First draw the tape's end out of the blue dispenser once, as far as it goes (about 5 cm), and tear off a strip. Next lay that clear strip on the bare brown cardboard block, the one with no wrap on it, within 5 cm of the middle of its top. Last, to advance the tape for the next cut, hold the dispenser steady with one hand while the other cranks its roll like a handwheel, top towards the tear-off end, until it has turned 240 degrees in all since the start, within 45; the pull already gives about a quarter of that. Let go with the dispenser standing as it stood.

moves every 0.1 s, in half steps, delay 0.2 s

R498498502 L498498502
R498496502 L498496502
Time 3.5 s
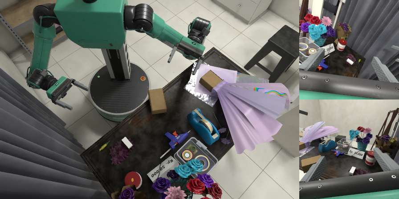C565 R421705351590507458460476411110e324770415 L531689378456522413411477539110e563761461

R498490502e500492500 L498488502e500490500
R498480502e500482502 L498480502e500482500
R498472502e500472502 L496470504e498472500
R498464502e500466502 L496464504e500466500
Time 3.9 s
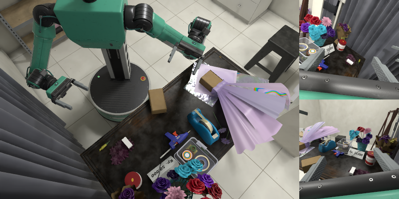C565 R421704351590507458460476411110e324769415 L531687378456522413411476539110e563760461

R496456502e500458500 L498456502e502458500
R496448502e500454496 L498448502e506450497
R498444504e501450492 L498444502e508446495
R498448504e501452494 L498446502e506450497
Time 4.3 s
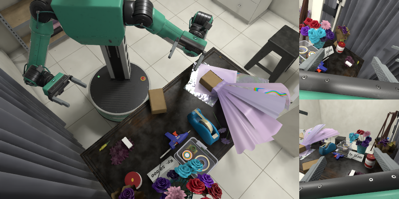C565 R421696351590507458460476411110e324762415 L531679378456523413411477539110e563753461

R498454502e500456500 L498454502e502456500
R498456502e500458500 L498456502e500458500
R498456502e500458500 L496456502e500458500
R498454502e500458500 L496454504e502456500
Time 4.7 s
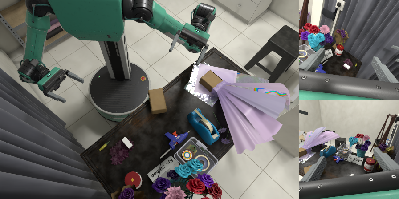C565 R421685351590508458460476411110e324752414 L531669378456523413411476539110e565742461

R498456502e500458500 L498456504e500458500
R498460502e500460502 L498458502e498460500
R498458502e500458502 L498456502e500458500
R496456502e500458502 L498456502e500458500
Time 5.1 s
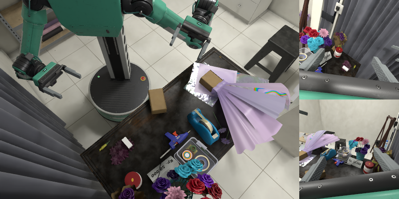C565 R421676351590507458460476411110e324743413 L531660378456523413411477539110e565733461

R496454504e500456500 L498454502e502456500
R498456504e500458500 L496456502e500458500
R498456502e500456500 L496454504e502456500
R498458502e500458502 L498456504e498458500
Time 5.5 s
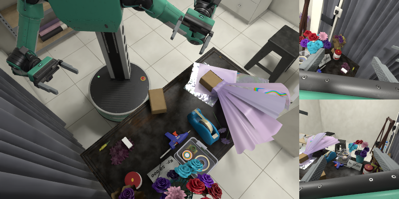C565 R421667351590508458460476411110e324734414 L531651378456523413411477539110e565724461

R498456502e500456502 L498456502e500458500
R498454502e500456500 L498456502e500456500
R496454502e500458500 L496454502e500456500
R496454502e500456500 L496452504e502454500
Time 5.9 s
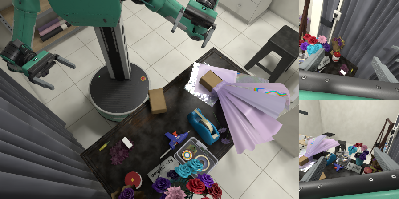C565 R421658351590507458460476411110e324725414 L531642378456523413411477539110e564715461

R498454504e500456498 L496452504e502454498
R498456504e500458500 L498456502e500458500
R498456502e500458500 L498456502e500458500
R496456502e500458502 L498456502e500458500
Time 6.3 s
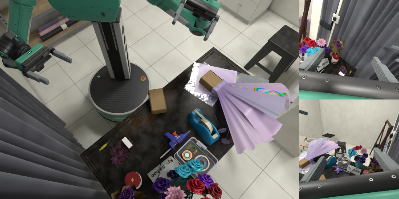C565 R421649351590508458460476411110e324715414 L531632378456523413411477539110e565706461

R496456502e500458500 L498454504e500456500
R498458504e500460502 L496458504e498460502
R498464502e501462506 L496464504e492466505
R498474502e499470508 L498474502e490474505
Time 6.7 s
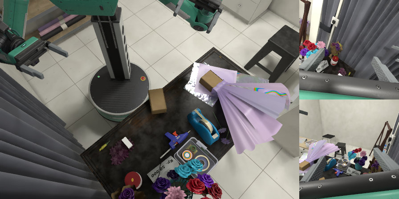C565 R421640351590508458460476411110e324706414 L531623378456523413411477539110e564697461

R496484502e499482506 L498482502e496484502
hold
hold
R498496502
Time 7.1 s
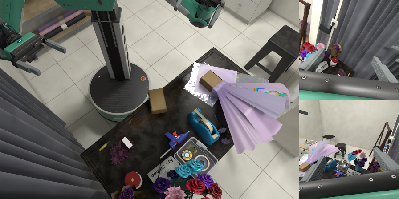C565 R421636351590507458460476411110e324700415 L531619378456522413411477539110e563691462

hold
hold
hold
L494496501498502500500
L491498495496504500500e500498502
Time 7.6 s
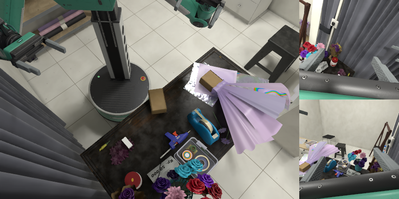C565 R421635351590508458460476411110e324700415 L531619378456522413411476539110e563691461

L485498489494508501500e501498508
L480498482490514501500e501498512
L477498474486516503500e501498514
L475502466482518506500e500500518
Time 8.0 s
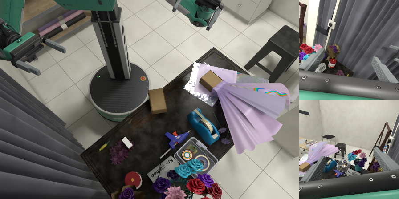C565 R421635351590507458460476411110e324700415 L529619376452519414413477544110e563691462

L474506460479516508500e498498520
L477510454477514510500e498500524
L483518449475510513500e499498526
L493528444475502516500e499498530
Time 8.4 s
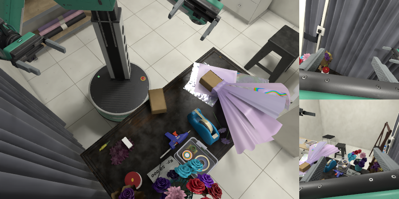C565 R421635351590508458460476411110e324700415 L524620368441506419420480557110e563691466

L504542439478494518500e497498532
L516558436482484520500e497496532
L528580437486476517500e497494534
L538604440493466515500e498494536
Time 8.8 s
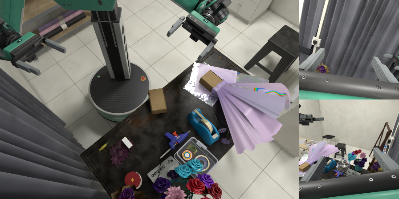C565 R421635351590507458460476411110e324700415 L524627355441485420423481560110e563691472

L547626447501458510500e500490536
L552646461506454503500e502488536
L558662476514452499500
L558674494523450492500e503484534
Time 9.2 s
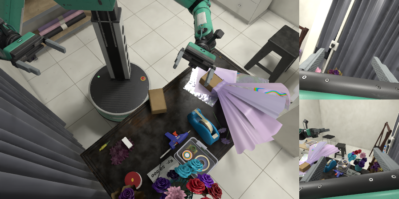C565 R421635351590508458460476411110e324700415 L532651342465478409412475540110e562690480

L554678515529452487500e507478531
L551676533533456485500e509476527
L545662546534462483500e506482523
L537646553534468481500
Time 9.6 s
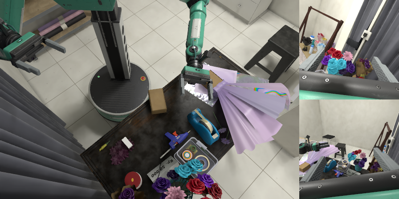C565 R421635351590507458460476411110e324700415 L544688341498495400403477503110e560689488

L530626557532472481500
L523600554526478483500
L516574545521486488500
L509546533515490492500
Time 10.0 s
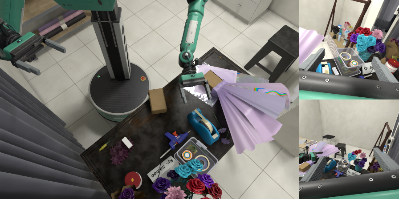C565 R421635351590508458460476411110e324700415 L552718352522517404403493477110e561686493

L504520518
L501504506
L498498502502500500500
hold
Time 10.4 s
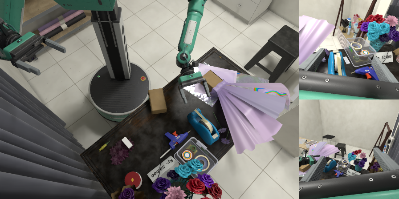C565 R421635351590507458460476411110e324700415 L554727358528524407404500471110e561685494

hold
L502508498506496503490
L507522493513490507463
L515540486525480512500
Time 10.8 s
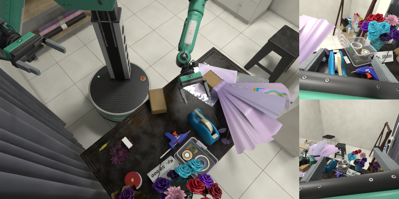C565 R421635351590507458460476411110e324700415 L554727358528525407404500471108e562684494

L519556484536474517472
L519556484538472518500
L515552488536474517492
L510536495525482512500
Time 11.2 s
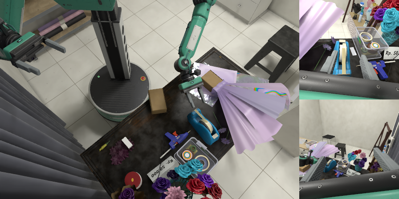C565 R421635351590508458460476411110e324700415 L558737354538546419410498457051e568681483

L504520498517490508500
L500508502509494505500
hold
L498498502
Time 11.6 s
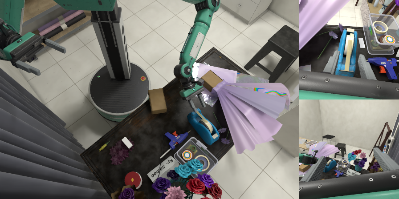C565 R421635351590507458460476411110e324700415 L560744352542561433416500446044e570682472

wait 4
L498496504
hold
hold
L498496502
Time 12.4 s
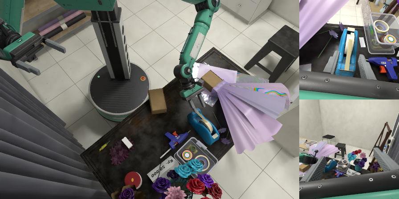C565 R421635351590507458460476411110e324700415 L560745353542562434416500446044e570682471

hold
L502500496500500500497
L505506489
L510516481500500500497
L514524475
L512524475498498500497
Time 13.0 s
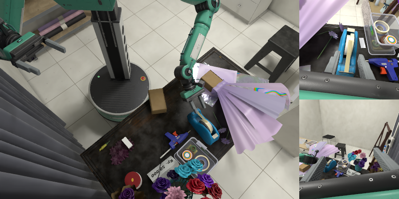C565 R421635351590507458460476411110e324700415 L561746351542562434416500446038e570682470

L509520485
L503514494500500498497
L500512498
L498510502500500500497e490512499
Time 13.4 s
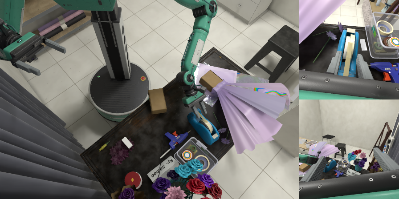C565 R421635351590508458460476411110e324700415 L563751346543561434416499445032e567686467

L498504502e492508501
L498498502500500500497e498504498
Le500502498
L498498502500500500497
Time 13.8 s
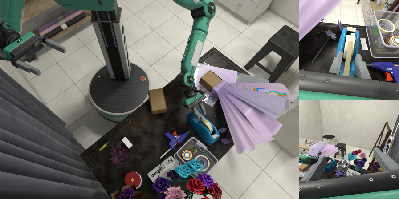C565 R421635351590507458460476411110e324700415 L563753346543561434416500445026e566688466

hold
L498498502500500500497
L498496502
L498496502500500500497
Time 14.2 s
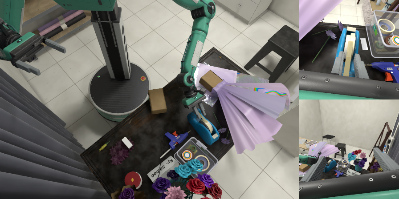C565 R421635351590508458460476411110e324700415 L563753346543562434416500445020e566688466

hold
L498498502500500500497
hold
L498496502500500500497
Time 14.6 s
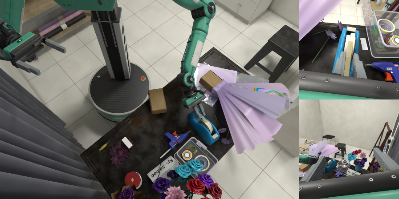C565 R421635351590507458460476411110e324700415 L563753346543562434416500445014e566688466

hold
L498496500498500500497
hold
hold
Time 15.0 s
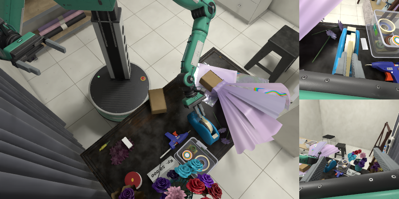C565 R421635351590508458460476411110e324700415 L563753346543562434416500445011e566688466

hold
L493498509
L488500517
L482502526
L481502528
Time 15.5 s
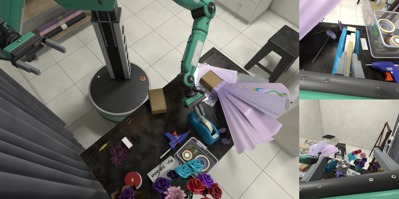C565 R421635351590508458460476411110e324700415 L563753346543562434416500445011e566688467

L481502528
L480502526
L484502524
L486500519
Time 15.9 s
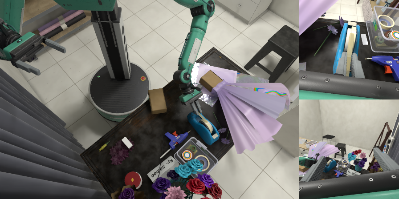C565 R421635351590507458460476411110e324700415 L560754351543561434416499445011e565688471

L491498511
L495498507502500500513
hold
L498498502500500500500
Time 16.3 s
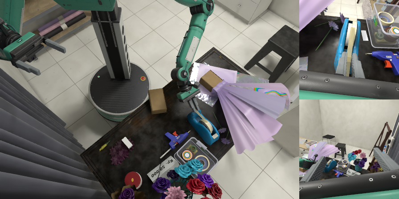C565 R421635351590508458460476411110e324700415 L558755355543561434416499445011e565688473

hold
L500496502
L498490502
L498484502
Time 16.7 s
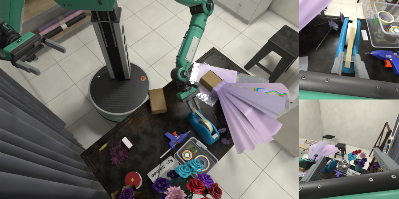C565 R421635351590507458460476411110e324700415 L557755355543562434416500445024e565688473

L495482507
L491482513500500500503
L489488515
L491494511
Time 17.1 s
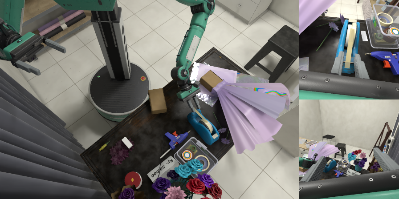C565 R421635351590508458460476411110e324700415 L557752355543562434416500445024e566687473

L495498507
hold
hold
L498506502500500498497
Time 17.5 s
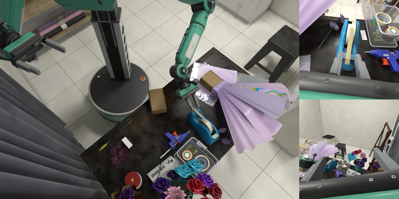C565 R421635351590507458460476411110e324700415 L556751357543562434416500445027e566686475

L498514502
L498518502
L498516502
hold
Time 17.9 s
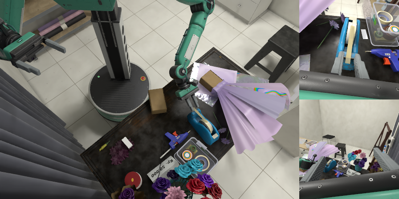C565 R421635351590508458460476411110e324700415 L556754357543561434416500445024e565687475

L498500502
L498498502500500500497
hold
L498496502500500500497
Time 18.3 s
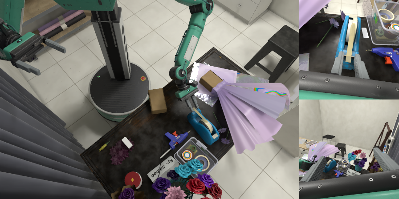C565 R421635351590507458460476411110e324700415 L556755357543561434416500445024e564689475

hold
L498496502500500500497
hold
L498498502500500500497
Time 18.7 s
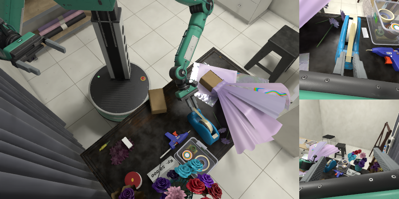C565 R421635351590507458460476411110e324700415 L556755357543562434416500445015e564688475

hold
L498498502498500500497
hold
L500498502500500500500
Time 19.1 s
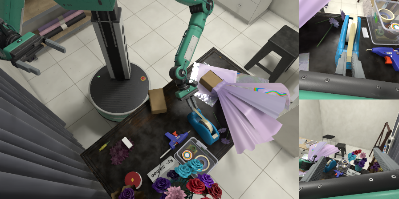C565 R421635351590507458460476411110e324700415 L556755357543562434416500445012e564688475

L498490502e498502502
L495480507e502496504
L477472514502500500500e505492506
L454470525504500504500
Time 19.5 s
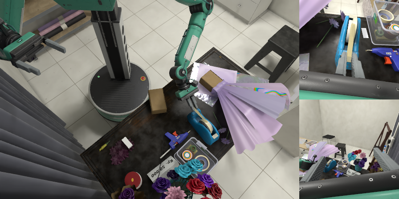C565 R421635351590508458460476411110e324700415 L556754357543562434416500445011e564689475

L429478533507500505500
L407490539511500507500
L398500542513500507500
L394502543513500507500e462540506
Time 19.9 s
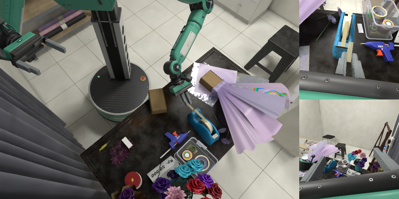C565 R421635351590507458460476411110e324700415 L545750363541565436416500445011e564687477

L396502542511502509500e456544506
L396502544511500509500
L404506542513500507500
L415510536513500507500
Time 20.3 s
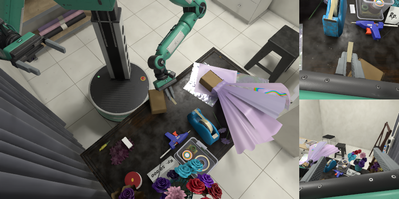C565 R421635351590507458460476411110e324700415 L523750372537573442416500446011e557695478

L436522526509500507500
L458534518
L475536513
L491528507
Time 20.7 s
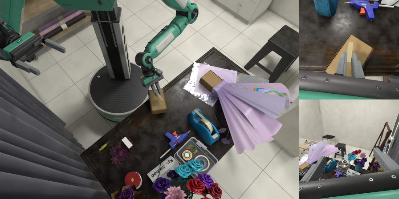C565 R421635351590507458460476411110e324700415 L507754378534579448416500445011e549703479

L498518504
hold
hold
hold
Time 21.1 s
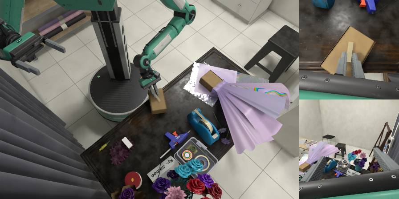C565 R421635351590507458460476411110e324700415 L505759379533579448416500445011e546705479

L500502502
L500506502
L498508502
L498508502
L500508500
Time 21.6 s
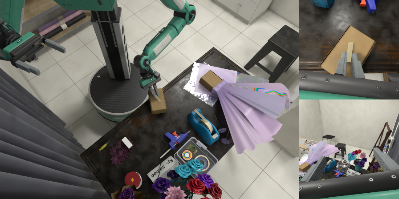C565 R421635351590507458460476411110e324700415 L505760379533579448416500446011e546705480

L500508502
L500498502
hold
hold
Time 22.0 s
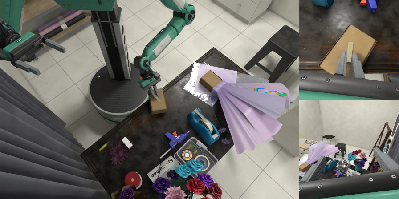C565 R421635351590507458460476411110e324700415 L505761379533579448416499446011e545705480

hold
hold
hold
L498498502500500500513
hold
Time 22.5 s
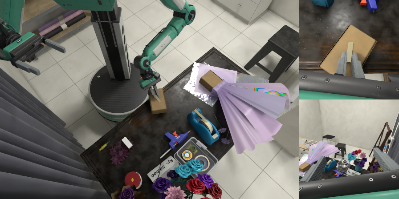C565 R421635351590507458460476411110e324700415 L505761379533579448416500446011e545705479

hold
hold
L502496500
L506486497
L515470490500500500509
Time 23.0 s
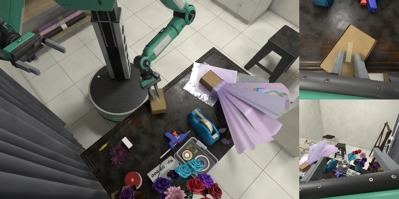C565 R421635351590507458460476411110e324700415 L505761379533579448416500446024e545705479

L532450481
L549442469500500500511
L568448457
L583464450502500502510
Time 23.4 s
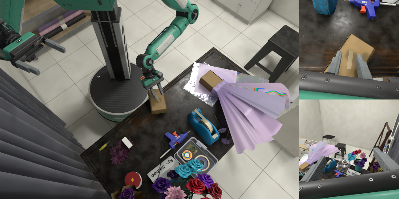C565 R421635351590507458460476411110e324700415 L510754376533579448416500446043e549703478

L589478447504500502500e545462467
L591488445504500502510e537466470
L591492445e535468468
L593490445502500502510e535466466
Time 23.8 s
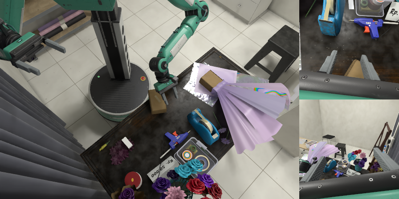C565 R421635351590507458460476411110e324700415 L527748365532580450416500446063e559695471

L591490443
L591490445502500502510
L589490447
L581490450502500502506e515480464
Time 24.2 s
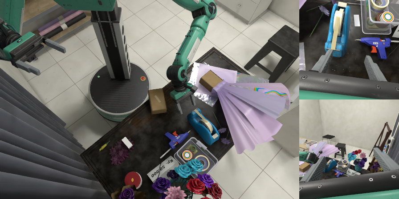C565 R421635351590508458460476411110e324700415 L547747352531582451416500446083e566687464

L568492459
L553492469
L536494480
L519496488500500500500
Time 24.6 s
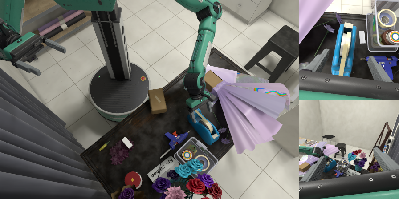C565 R421635351590508458460476411110e324700415 L564746342530583453416500446090e570682457

L508496497
hold
hold
hold
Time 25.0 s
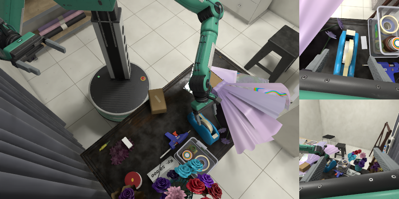C565 R421635351590507458460476411110e324700415 L568745339530583453416500446090e571681455

hold
L498512500
L500526500500500498497
L500542500498500498500
L502552498496500498496
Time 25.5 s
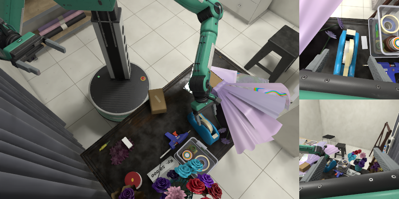C565 R421635351590507458460476411110e324700415 L568747339530583453416500446090e571681455

L500556498e469538495
L500554498498500498500
L500540500
L500526500498500498500
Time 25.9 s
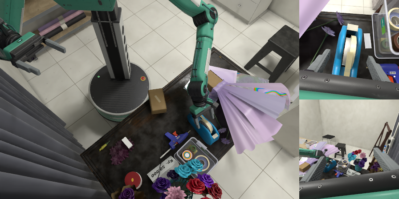C565 R421635351590508458460476411110e324700415 L568758338531582452416500446085e566687454

hold
L498500502
hold
L498498502500500500460
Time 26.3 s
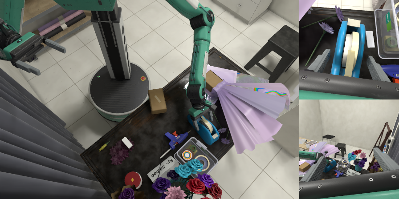C565 R421635351590508458460476411110e324700415 L568764338532581451416500446085e563691454

L498498502500500500460
L498498502500500500460
L500496502500500500460
L498496502500500500490
L498496502500500500490
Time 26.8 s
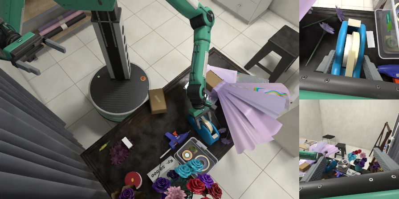C565 R421635351590508458460476411110e324700415 L568764338532581451416500446062e563691454

L498496502500500500490
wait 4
L498488502
L498476502
L498452500
R496500504 L496428500
R497510506500500500500 L494408503498500498500e525470506
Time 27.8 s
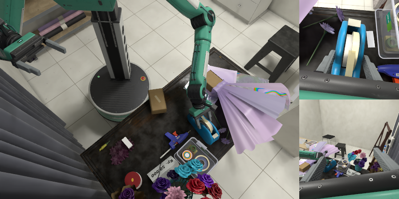C565 R421635351590508458460476411110e324700415 L569762338532582452416500446062e564690454

R501528506502500500500 L490402503e524470504
R508554503504500502500 L468408505498496498500e514480499
R514580501506500501496 L445424509498490498500e499500492
R518598500506500503500 L419452514498484500500
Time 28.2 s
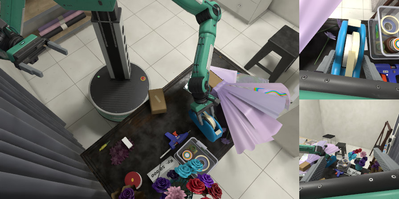C565 R422640351590508458460477411110e323701417 L567745338532581452416501445062e569684455

R520606502506500503500 L401476516498480500500
R520608502508500503500 L389490513498478500500
R520610502508502503496 L388492509498480500500e432568466
R520608502508502503500 L388492503498480500500
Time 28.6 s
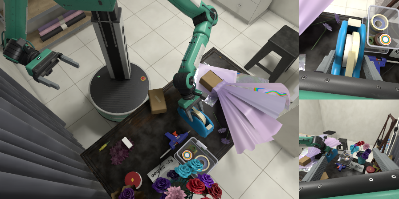C565 R427660351590512458461481410106e325708427 L550738341538581456424501435062e566688453

R520608502506500503500 L389494499498480500500
R520608502506500503500 L389494491498480500500
R520608502508500503496 L390494487498480500500
R520608502508500503500 L390492483498480500500e404546439
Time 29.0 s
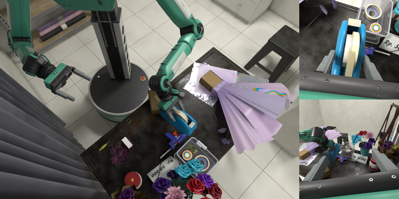C565 R432684350589517459461485409102e327713437 L528738341545581462434501424062e551701445

R520608502508500503500 L392492483498480500500e400540440
R520608502508500503500 L392494483500480500500
R520608502508502503496 L394494482500482500500
R522608502506502503500 L400504484498482500500
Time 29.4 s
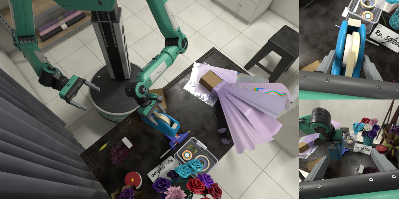C565 R437707350589521460461490409098e330716443 L506738337550581469447501415062e532711433

R522606502506500503500e533512509 L412516487498482500500
R522606502508500503500 L437536492
R524606502508500503496 L461552496500496502500
R530600497508502503500 L484564502
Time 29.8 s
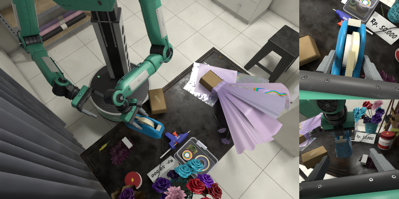C565 R442730349588525461461494408094e335718445 L486741334554581476459500409062e513714422

R536592494506502503500 L494564505500500500500
R537574490506500503500 L500554504
R533558489506500503500 L500542504
R525536491 L498524504
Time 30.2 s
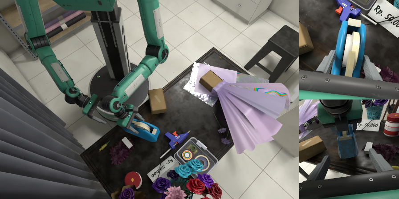C565 R448751348588529461460498408090e345720445 L483756333554581477460500408062e507716423

R516522496 L496512504
R506506499 L498500504
L498496504
hold
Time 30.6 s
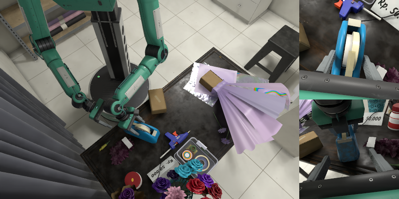C565 R454759346587531462460500408090e352721441 L483762333554581477460500409062e506716424

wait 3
R498496504
R498494504
hold
hold
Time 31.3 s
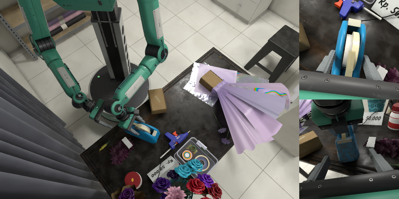C565 R454759346587531462460500408090e353721441 L483762333554581477460500409062e506716424

hold
L498494502
R498498504 L498498502
L496500502
L496502504
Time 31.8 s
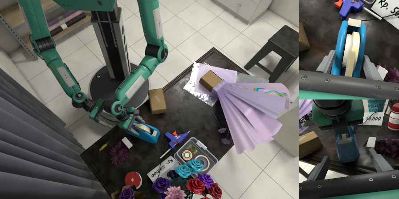C565 R454759346587531462460500408090e352721441 L483762333554581477460500409062e506716424

L496502504500500498500
L498492502
hold
L498492502
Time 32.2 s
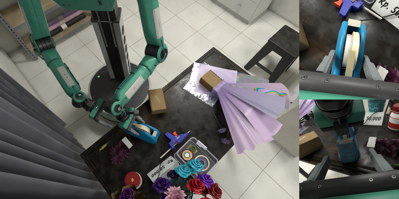C565 R453759347587531462460500408090e352721441 L483763333554581476460500409062e506716424

hold
hold
hold
R508500501500500500497 L500498502500500500522
R518504498500500500496 L500496502
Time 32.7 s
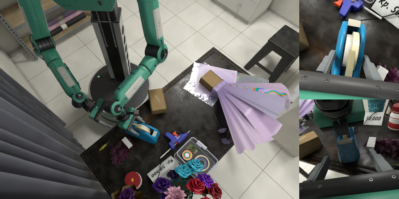C565 R453759346587531462460500408090e352721441 L483763333554581476460500409062e506716424

R531508493 L498488504
R539512488 L498474504
R545512488 L498452502
R545512488500500500496 L498436502500500502496
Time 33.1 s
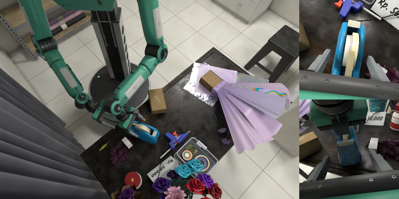C565 R458760345587530462460500408085e356721440 L483761333554581476460500409084e506716424

R543512490 L502440500503500510500
R539510490500500500496 L510456497508498519496
R527508493 L516470494511498527500
R518504496 L518478494513498529496
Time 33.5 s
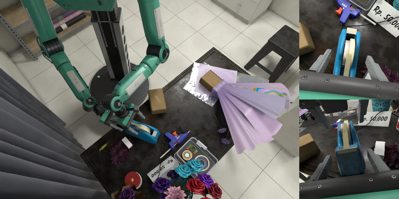C565 R468763342588530462461500408077e366720435 L483750333550584478459500409076e508715422

L514486497511500525500
L508490497506500518496
L504494500
L500496502502500502496
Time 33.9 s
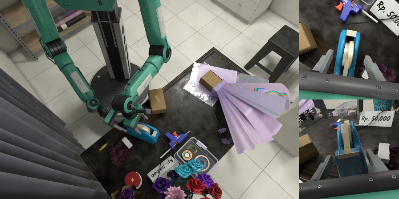C565 R471764341587531462460500408078e370719433 L487746331533593485460500408068e510714421

hold
R498498502500500500496 L498498502500500500496
hold
R498498502500500500496 L498496502500500498496
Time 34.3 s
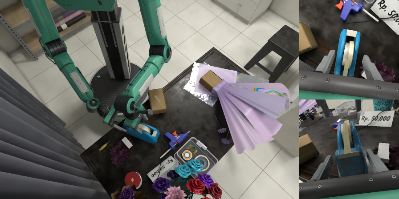C565 R471764341587531462460500408077e370719433 L487746331531594487460500408060e511714421

hold
R498496502500500500496 L498498502500500500496
hold
R500496504500500500496
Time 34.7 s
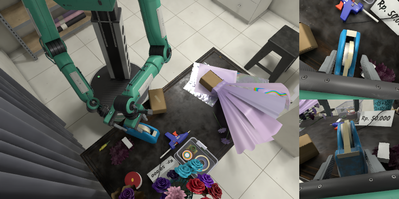C565 R471764341587531462460500408066e370719433 L487746331532594487460500408052e511714421

hold
R500496504498500500496
hold
R500498502498500500505 L498498502498500500497
hold
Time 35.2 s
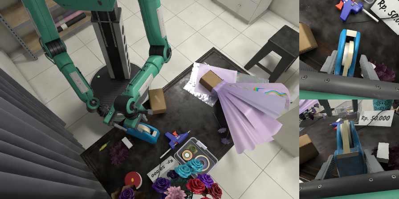C565 R471764341587531462460500408066e370719433 L487746331531594487460500408052e511714421

hold
hold
hold
L504500498503500506496
L510506495505500512484
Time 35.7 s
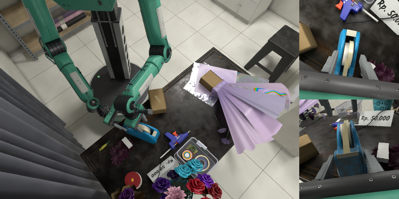C565 R471764341587531462460500408065e370719433 L487746331531594486460499408049e511714421

L517512490508500519500
L521516488511500525493
L517516488511500525500
L511516493508500519497
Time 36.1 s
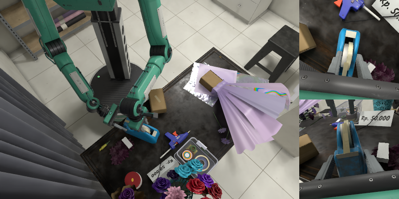C565 R471764341587531462460500408065e370719433 L490748329521597490460500408026e512714420

L506516497505500512500
L504516500
L502514502
L500510502
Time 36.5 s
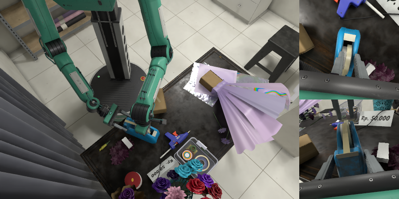C565 R471764341587531462460500408065e370719433 L492752328509599496460500408023e512713419

L498506502
hold
L498498502
L498498502500500500486
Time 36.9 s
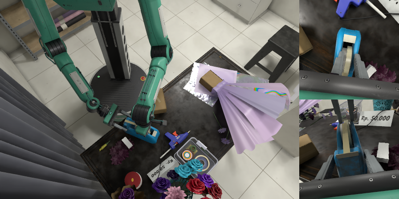C565 R471764341587531462460500408065e370719433 L493755328509599496460500408023e512713419

hold
hold
hold
L498496502498500496497
L494494503492500485505e490504503
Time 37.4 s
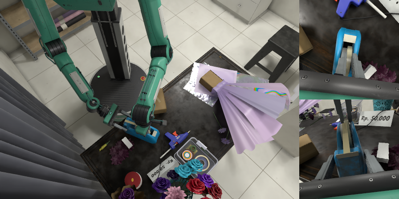C565 R471764341587531462460500408065e370719433 L493755328509599496460500408012e512713419

L490490505487500473500
L486488505485500467500
L486490505485500465500
L487490507487500465500
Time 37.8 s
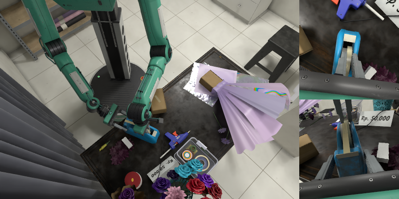C565 R471764341587531462460500408065e370719433 L492754328520598491460500408012e511714421

L485492508487500467500
L485492508487500467500
L485494508487500469500
L490496505490500481500
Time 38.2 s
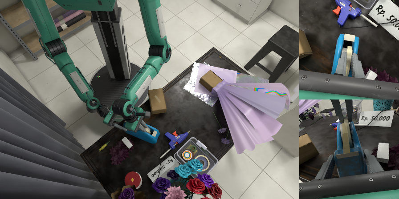C565 R471764341587531462460500408065e370719433 L489752329544588481460500408012e510714421

L494496503497500492510
L498498502500500500500
hold
hold
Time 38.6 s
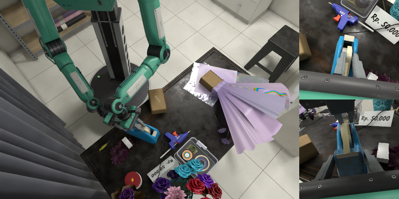C565 R471764341587531462460500408065e370719433 L487752330557578475460500408022e509715421

R500498502500500500500 L500498502500500502500
L504500500505500514500
L510500497513500527500
L514502497515500535500
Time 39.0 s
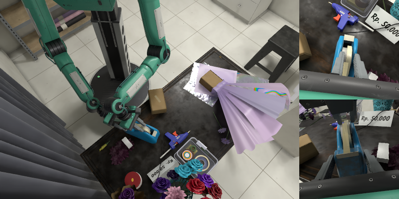C565 R471764341587531462460500408065e370719433 L487752330556579475460500408022e509715421

L514504497516500537500
L512504497513500535500
L510504497513500535500
L510506497515500535500e497496490
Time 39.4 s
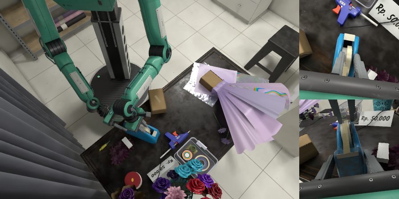C565 R471764341587531462460500408065e370719433 L490753329537592484460500408022e511714421

L510506497513500533500
L504504500508500521500
hold
hold
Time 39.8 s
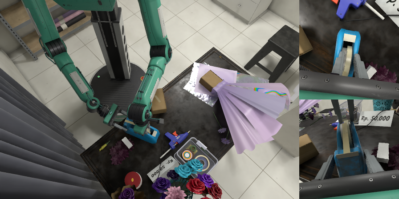C565 R471764341587531462460500408065e370719433 L492754328513599494460500409022e512713420

hold
L500498500500500498487
hold
hold
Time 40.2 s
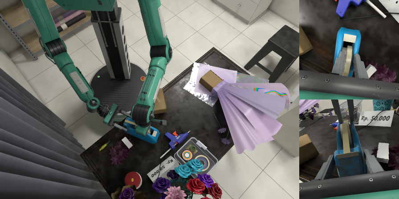C565 R471764341587531462460500408065e370719433 L492755328509599496460500409022e512713420

hold
hold
L498496502500500500497
L498496502500500500505
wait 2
L494494503495498486500
L490490505487500471500
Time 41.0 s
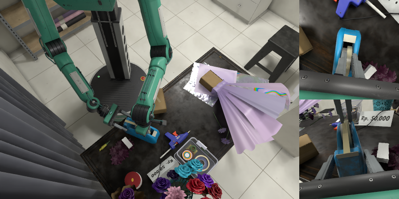C565 R471764341587531462460500408065e370719433 L493755328510599496459500409012e512713420

L487488507485500465500
L485488508485500465500
L485490508485500467500
L485492508485500467500
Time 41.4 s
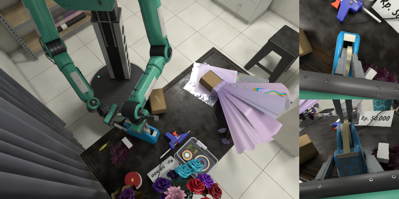C565 R471764341587531462460500408065e370719433 L491753328529595487460500409012e512714421

L485494508487500467500
L485494508487500469500
L490496505492500481500
L494498503497500494510
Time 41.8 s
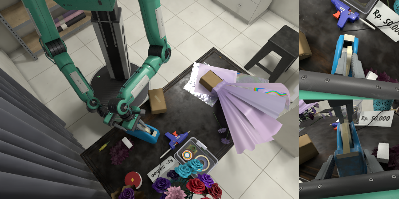C565 R471764341587531462460500408065e370719433 L488752330552582477460500409012e510714421

L498498502
hold
hold
L500498502502500502500
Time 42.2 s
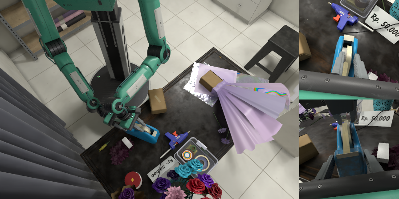C565 R471764341587531462460500408065e370718433 L487752330556579475460500409022e509714421

L504500500507500513500
L510502497511500527500
L512502497513500535500
L512504497515498535500
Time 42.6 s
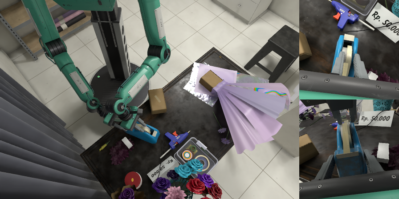C565 R471764341587531462460500408065e370719433 L488752329551583478460500409022e509714421

L512504497515498535500
R498498502 L512504497515500535500
L510504497513500535500e499498492
L508506497513500533500
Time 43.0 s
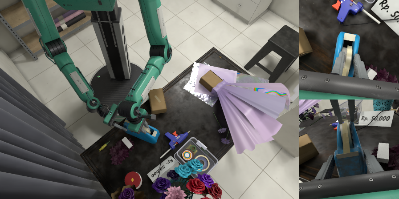C565 R471764341587531462460500408065e370719433 L491753328528595488460500408022e511714421

L504504500508500521500
hold
hold
hold
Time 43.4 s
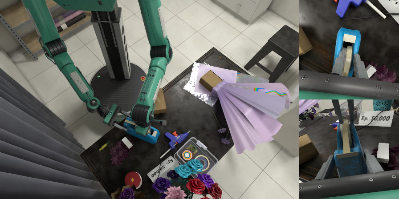C565 R471764341587531462460500408065e370719433 L493755327509599496460500408022e512713419

L498498502500500500487
hold
hold
hold
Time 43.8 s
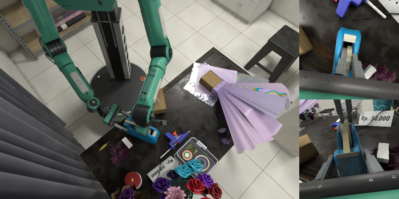C565 R471764341587531462460500408065e370719433 L493755328509599496460500408012e512713420

L496496502497500492497
L492492505490500477505
L488488505487500467500
L487488507485500465500
L485490508485500467500
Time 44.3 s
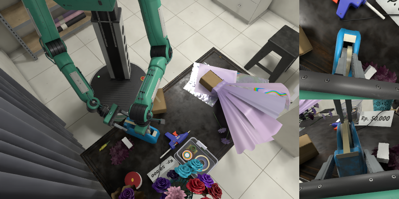C565 R471764341587531462460500408065e370719433 L492754328517598492460500408012e512714420

L485490508485500467500
L485492508487500467500
L485494508487500467500
L487494507489500473500
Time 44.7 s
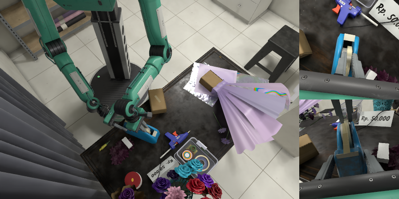C565 R471764341587531462460500408065e370719433 L490752329541589481460499408012e511714421

hold
L496498502500500498510
hold
hold
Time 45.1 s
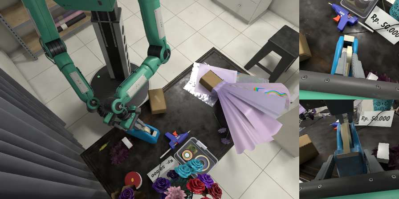C565 R471764341587531462460500408065e370719433 L488752330557578475460499408012e509715421

hold
L502498502505500508500
L506500499510500521500
L512502497513500533500
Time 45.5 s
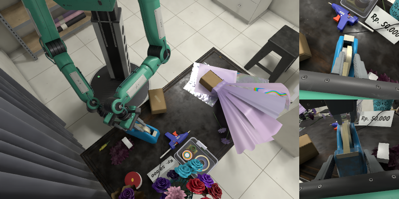C565 R471764341587531462460500408065e370719433 L487752330557579475460500408022e509715421

L514502497514500537500
L512504497513500535500e502498498
L510504497515500535500
L508506497515500535500
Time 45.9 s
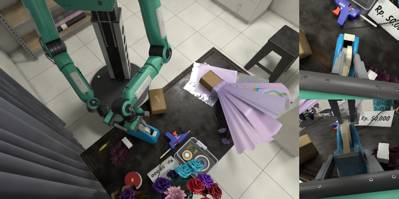C565 R471764341587531462460500408065e370719433 L490752329540590482460500409022e511714421

L510506497515498535500
L508504497511500527500
L504500500505500514500
hold
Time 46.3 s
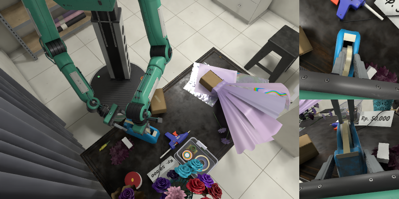C565 R471764341587531462460500408065e370719433 L492754328515599493460500408022e512713420

hold
L496498502500500500487
hold
hold
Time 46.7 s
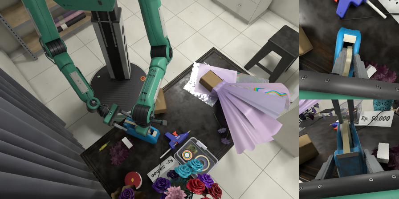C565 R471764341587531462460500408065e370719433 L493755328509599496460500408022e512713419

hold
hold
L498496500500500498497
L500496500500500498505
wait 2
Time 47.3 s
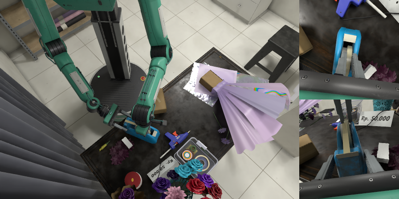C565 R471764341587531462460500408065e370719433 L492755328509599496460500408012e512713419

L494494503492500485500
L490490505487500471500
L486488505485500465500
L487488507485500465500
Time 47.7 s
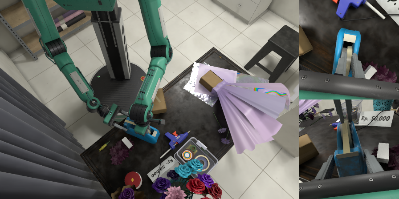C565 R471764341587531462460500408065e370719433 L492754328517598493460500409012e512713420

L485490508485500465500
L485490508485500467500
L485492508487500467500
L485494508487500469500
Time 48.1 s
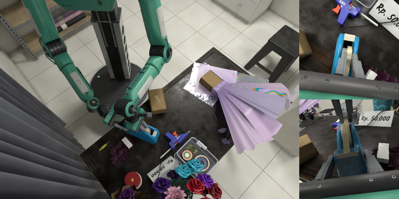C565 R471764341587531462460500408065e370719433 L490752329541589482460500408012e511714421

L488494505492500481500
L494496503497500494510
hold
hold
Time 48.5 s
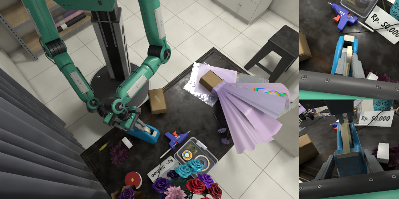C565 R471764341587531462460500408065e370719433 L488752330557578475460500408013e509714421

hold
L498498502502500502500
L504500502507500513500
L510502499511500527500e502500502
L514502497513500535500
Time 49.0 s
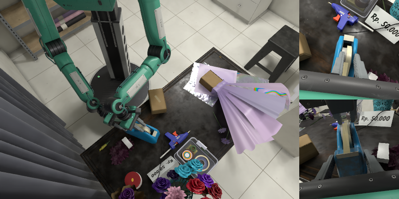C565 R471764341587531462460500408065e370719433 L487752330556579475460500408022e509714421

L512504497515500535500
L512504497515500535500
L510504497515498535500
L510506497513498535500
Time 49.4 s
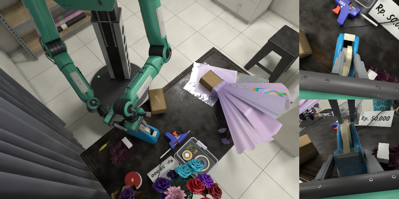C565 R471764341587531462460500408065e370718433 L490753329537591484459500409022e511714421

L508506497513500533500
L506502499508500521500
L500498500
hold
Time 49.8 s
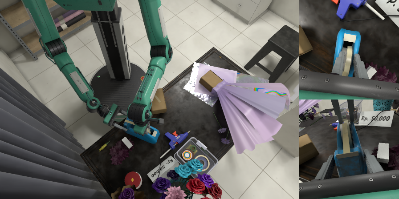C565 R471764341587531462460500408065e370719433 L492755328513599494460500408022e512713420

hold
hold
L498498502500500500487
hold
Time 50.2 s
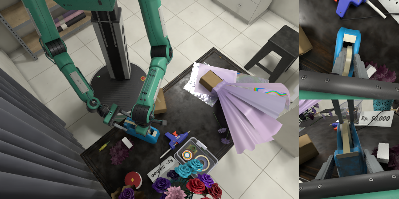C565 R471764341587531462460500408065e370719433 L493755328510599496460500408022e512713419

hold
hold
L496496502497500492500
L492492505490500479497
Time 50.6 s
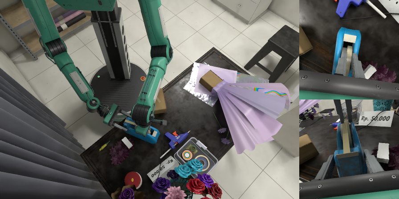C565 R471764341587531462460500408065e370719433 L493755328509599496460500408012e512713419

L488488505487500467505
L487488507485500465500
L485490508485500465500
L485490508485500467500
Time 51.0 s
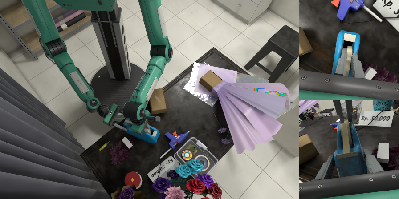C565 R471764341587531462460500408065e370719433 L491753328526596489460500408012e512713420

L485492508487500467500e482504498
L485494508487500467500e480504498
L487494507489500473500
hold
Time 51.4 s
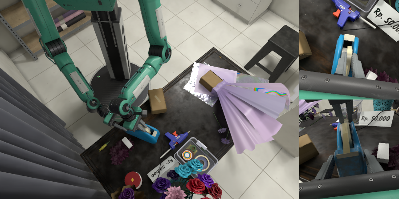C565 R471764341587531462460500408065e370719433 L489752329549584478460500408012e510714421

L496496502500500498510
hold
hold
hold
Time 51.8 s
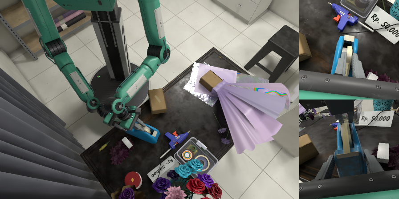C565 R471764341587531462460500408065e370718433 L487752330557579475460500409022e509715421

L502500502503500508500
L508502499510500521500
L512502497513500531500
L512502495515500535500
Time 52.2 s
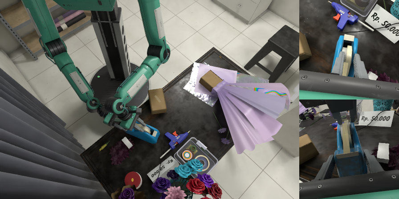C565 R471764341587531462460500408065e370718433 L488752330553581476460500409022e509715421

L512504497516500537500
L512504497515500535500
L510506497513498535500
L510506497513498535500
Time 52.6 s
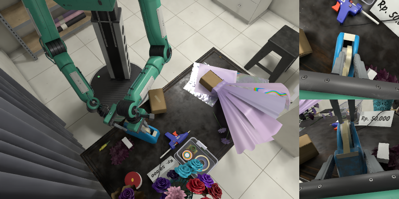C565 R471764341587531462460500408065e370718433 L491753328531594486459500409022e511714421

L506504499511500527500
L502500500505500514500
hold
hold
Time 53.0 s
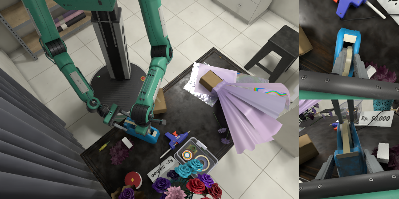C565 R471764341587531462460500408065e370719433 L493755328510599495460500408022e512713420

L498498502500500500487
hold
hold
hold
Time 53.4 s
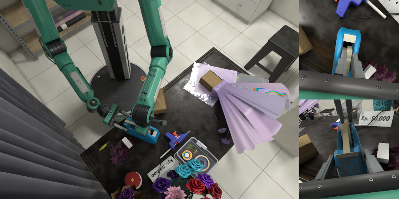C565 R471764341587531462460500408065e370719433 L493755328509599496460500408012e512713419

L498496502500500496497
L494494503494500484505
L490490505487500473500
L487488507485500465500
L485488508485500465500
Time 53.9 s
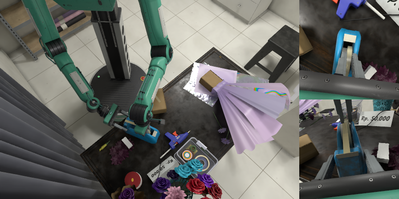C565 R471764341587531462460500408065e370719433 L492754328516598493460500409012e512713420

L485490508485500465500e484506502
L485492508485500465500
L485492508487500467500
L487494507487500469500
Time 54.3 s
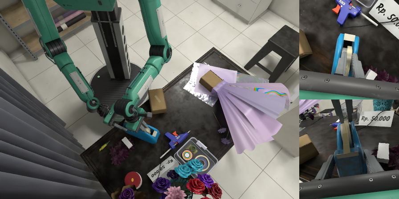C565 R471764341587531462460500408065e370719433 L489752329541589481460500409012e511714421

L490496505492500481500
hold
hold
R498498502500500500526 L496498502500500500518
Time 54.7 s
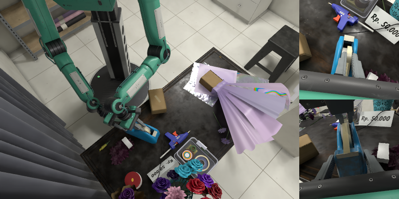C565 R471764341587531462460500408065e370719433 L488752330557578475460500409012e509715421

hold
hold
hold
R498496502 L498498502500500500517
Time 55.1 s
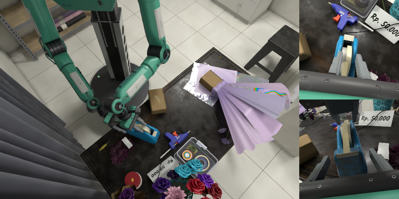C565 R471764341587531462460500408091e370719433 L487752330557579475460500409030e509715421

R491494507 L495496507500500502500
R479490512 L489496509500500502533
R462484518 L481496516502500504500
R446476523 L476496518502500504524
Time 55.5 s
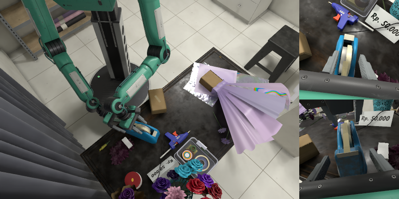C565 R470764342587531462460500408091e369719434 L487751330556579475459500409057e509715421

R434470529e435508533 L479494516
R433462531 L487496509500500502500
R436452528 L494496505
R442448526 L498500502
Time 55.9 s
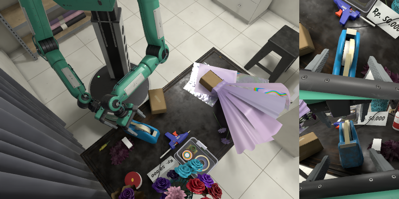C565 R458759347587531462460500408091e357721439 L483751333554580476459500409092e507716422

R452452521 L500512502
R464460518 L502526502500500500494
R477472512 L502540502
R487482507 L502548502
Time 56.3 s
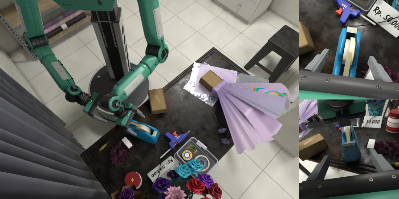C565 R447749352587531462460500408091e343720445 L482753333554581476460500409092e507716423

R494490505 L502542502
L502528502
L500512502
hold
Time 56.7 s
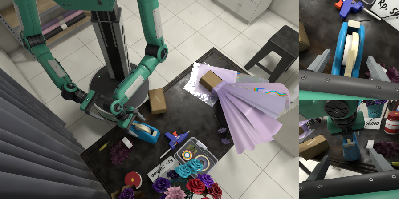C565 R444746353587531462460500408091e339719446 L483762333554581476460500409086e506716424

hold
L500498502500500500460
L500498502500500500460
L500498502500500500460
L500498502500500500460
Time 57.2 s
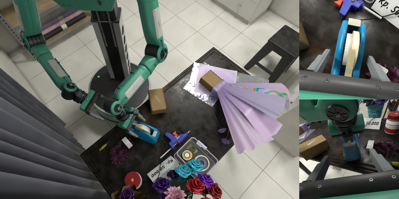C565 R444746353587531462460500408091e339719446 L483763333554581476459500409080e506716424

L500498502500500500490
L500498502500500500490
L500498502500500500490
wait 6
R500500502
hold
hold
hold
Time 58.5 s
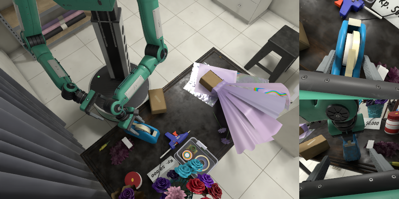C565 R444747353587531462460500408091e339719446 L483763333554581476460500409062e506716424

L500488502
L500478500
L498454500
L496432500
L498410502
L504402504
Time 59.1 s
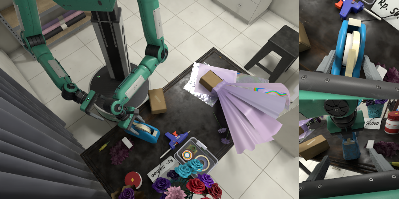C565 R445747353587531462460500408091e339719446 L483760333553581477460500409062e507716424

L527410507498504498500
L552428513498510498500e549492511
L580454518498514500500
L597476525500518500500
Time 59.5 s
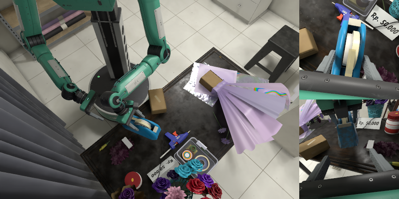C565 R444747353587531462460500408091e339719446 L485742334553581476458500409062e511714422

L605490526500520498500
L605492526500520498500
L603492526500518498500
L601492526500518498500
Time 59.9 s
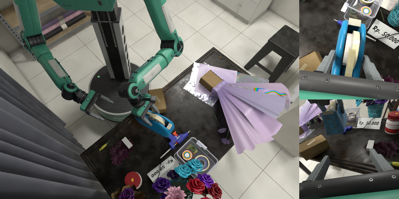C565 R445747353587531462460500408091e339719446 L504737338549581469447500415062e529711431

L601492522498518496500e584456560
L602490518498520496500e578450557
L603490510500520498500
L605490502500520498500
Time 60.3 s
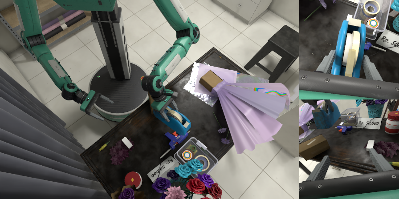C565 R445747353587531462460500408091e339719446 L526738342544581462435500424062e549703444

L604492494500518498500
L601492488500518498500e552442521
L593498485500520498500
L581512486500518498500
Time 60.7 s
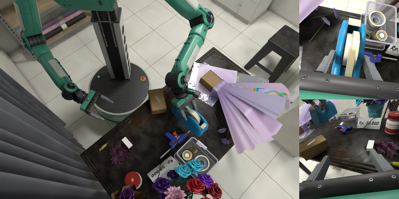C565 R445747353587531462460500408091e339719446 L549738342538581455424500435062e564690453

L560534492500512498500
L536552498
L514562503e478532496
L500562504e471538495
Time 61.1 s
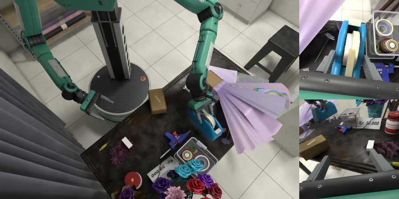C565 R445747353587531462460500408091e339719446 L566743338533581451417500445062e571681455

L494554505e473532495
L494542505e479524494
L494528505
L496514504
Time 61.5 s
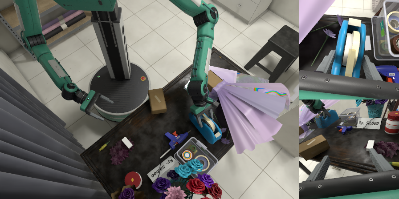C565 R445747353587531462460500408091e339719446 L569757338533581451416500445062e566688454

hold
hold
hold
hold
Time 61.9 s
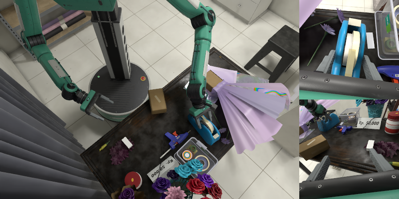C565 R445747353587531462460500408091e339719446 L569762338533581451417500445062e564690454

hold
L496490504
hold
L496490502498500500500
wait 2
L496492504
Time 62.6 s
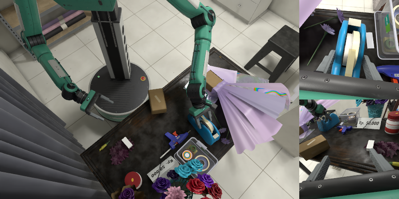C565 R445747353587531462460500408091e339719446 L568762338532581451417500445062e564690454

L496494504
L496498504
L498500504
L498500502
L496500502
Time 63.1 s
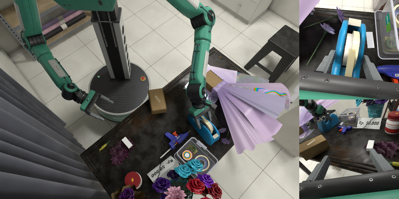C565 R445747353587531462460500408091e339719446 L568763338532581451417500445062e564690454

L496500502
L496492504
hold
hold
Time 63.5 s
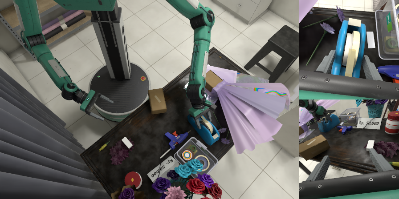C565 R445747353587531462460500408091e339719446 L569764338533580451417500445062e563691454

L498492502
hold
hold
L498492502500500500526
L498496500
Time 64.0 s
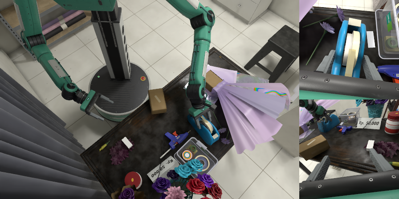C565 R445747353587531462460500408091e339719446 L568764338532581451417500445062e564691454

hold
hold
hold
L498492504
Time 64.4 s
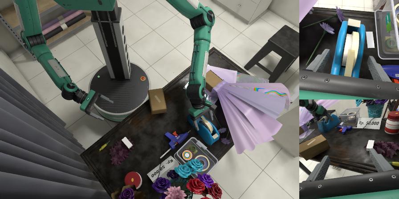C565 R445747353587531462460500408091e339719446 L568763338532581451417500445088e564690453

L497480506
L495458509
L491436511500500500503
L486422519
L479418528498500498504e529464527
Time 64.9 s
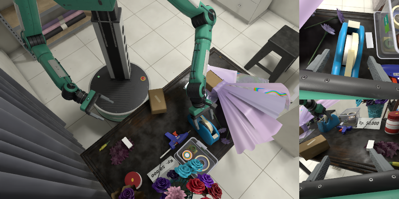C565 R445747353587531462460500408091e339719446 L568759339532581451417500445088e565688454

L470422541494502497500e524466540
L463428552491502495504e521466548
L463438554491500493500
L468452547491500495500
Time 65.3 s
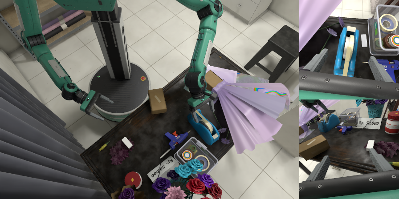C565 R445747353587531462460500408091e339720446 L564743344533579449416500445095e572680460

L477468534494500497500
L484478522498500496500
L491488511
L497494506
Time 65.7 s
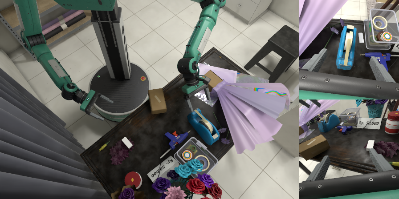C565 R445747353587531462460500408091e339719446 L558733354536575444416499446099e575675469

L498498504498500500500
hold
hold
L498496500
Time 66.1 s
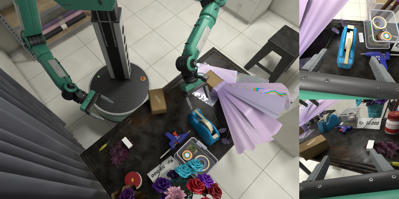C565 R445747353587531462460500408091e339719446 L557732355536574444416500445099e575674470

hold
hold
hold
hold
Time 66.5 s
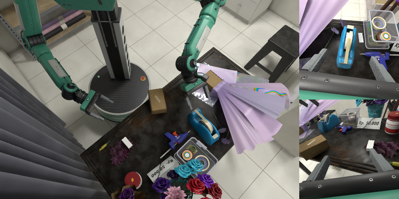C565 R445747353587531462460500408091e339719446 L557732355536574444416500445099e575674470

hold
hold
hold
hold
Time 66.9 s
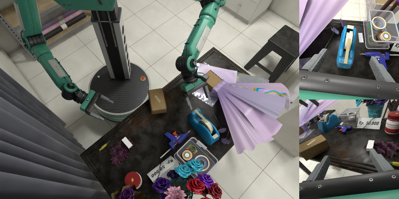C565 R445747353587531462460500408091e339719446 L557732355536574444416500445099e575674470

hold
hold
hold
hold
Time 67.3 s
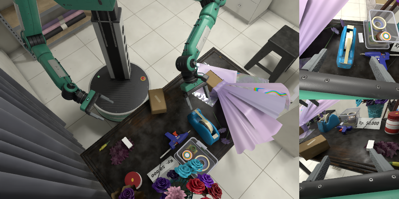C565 R445747353587531462460500408091e339719446 L557732355536574444416500445099e575674470

done
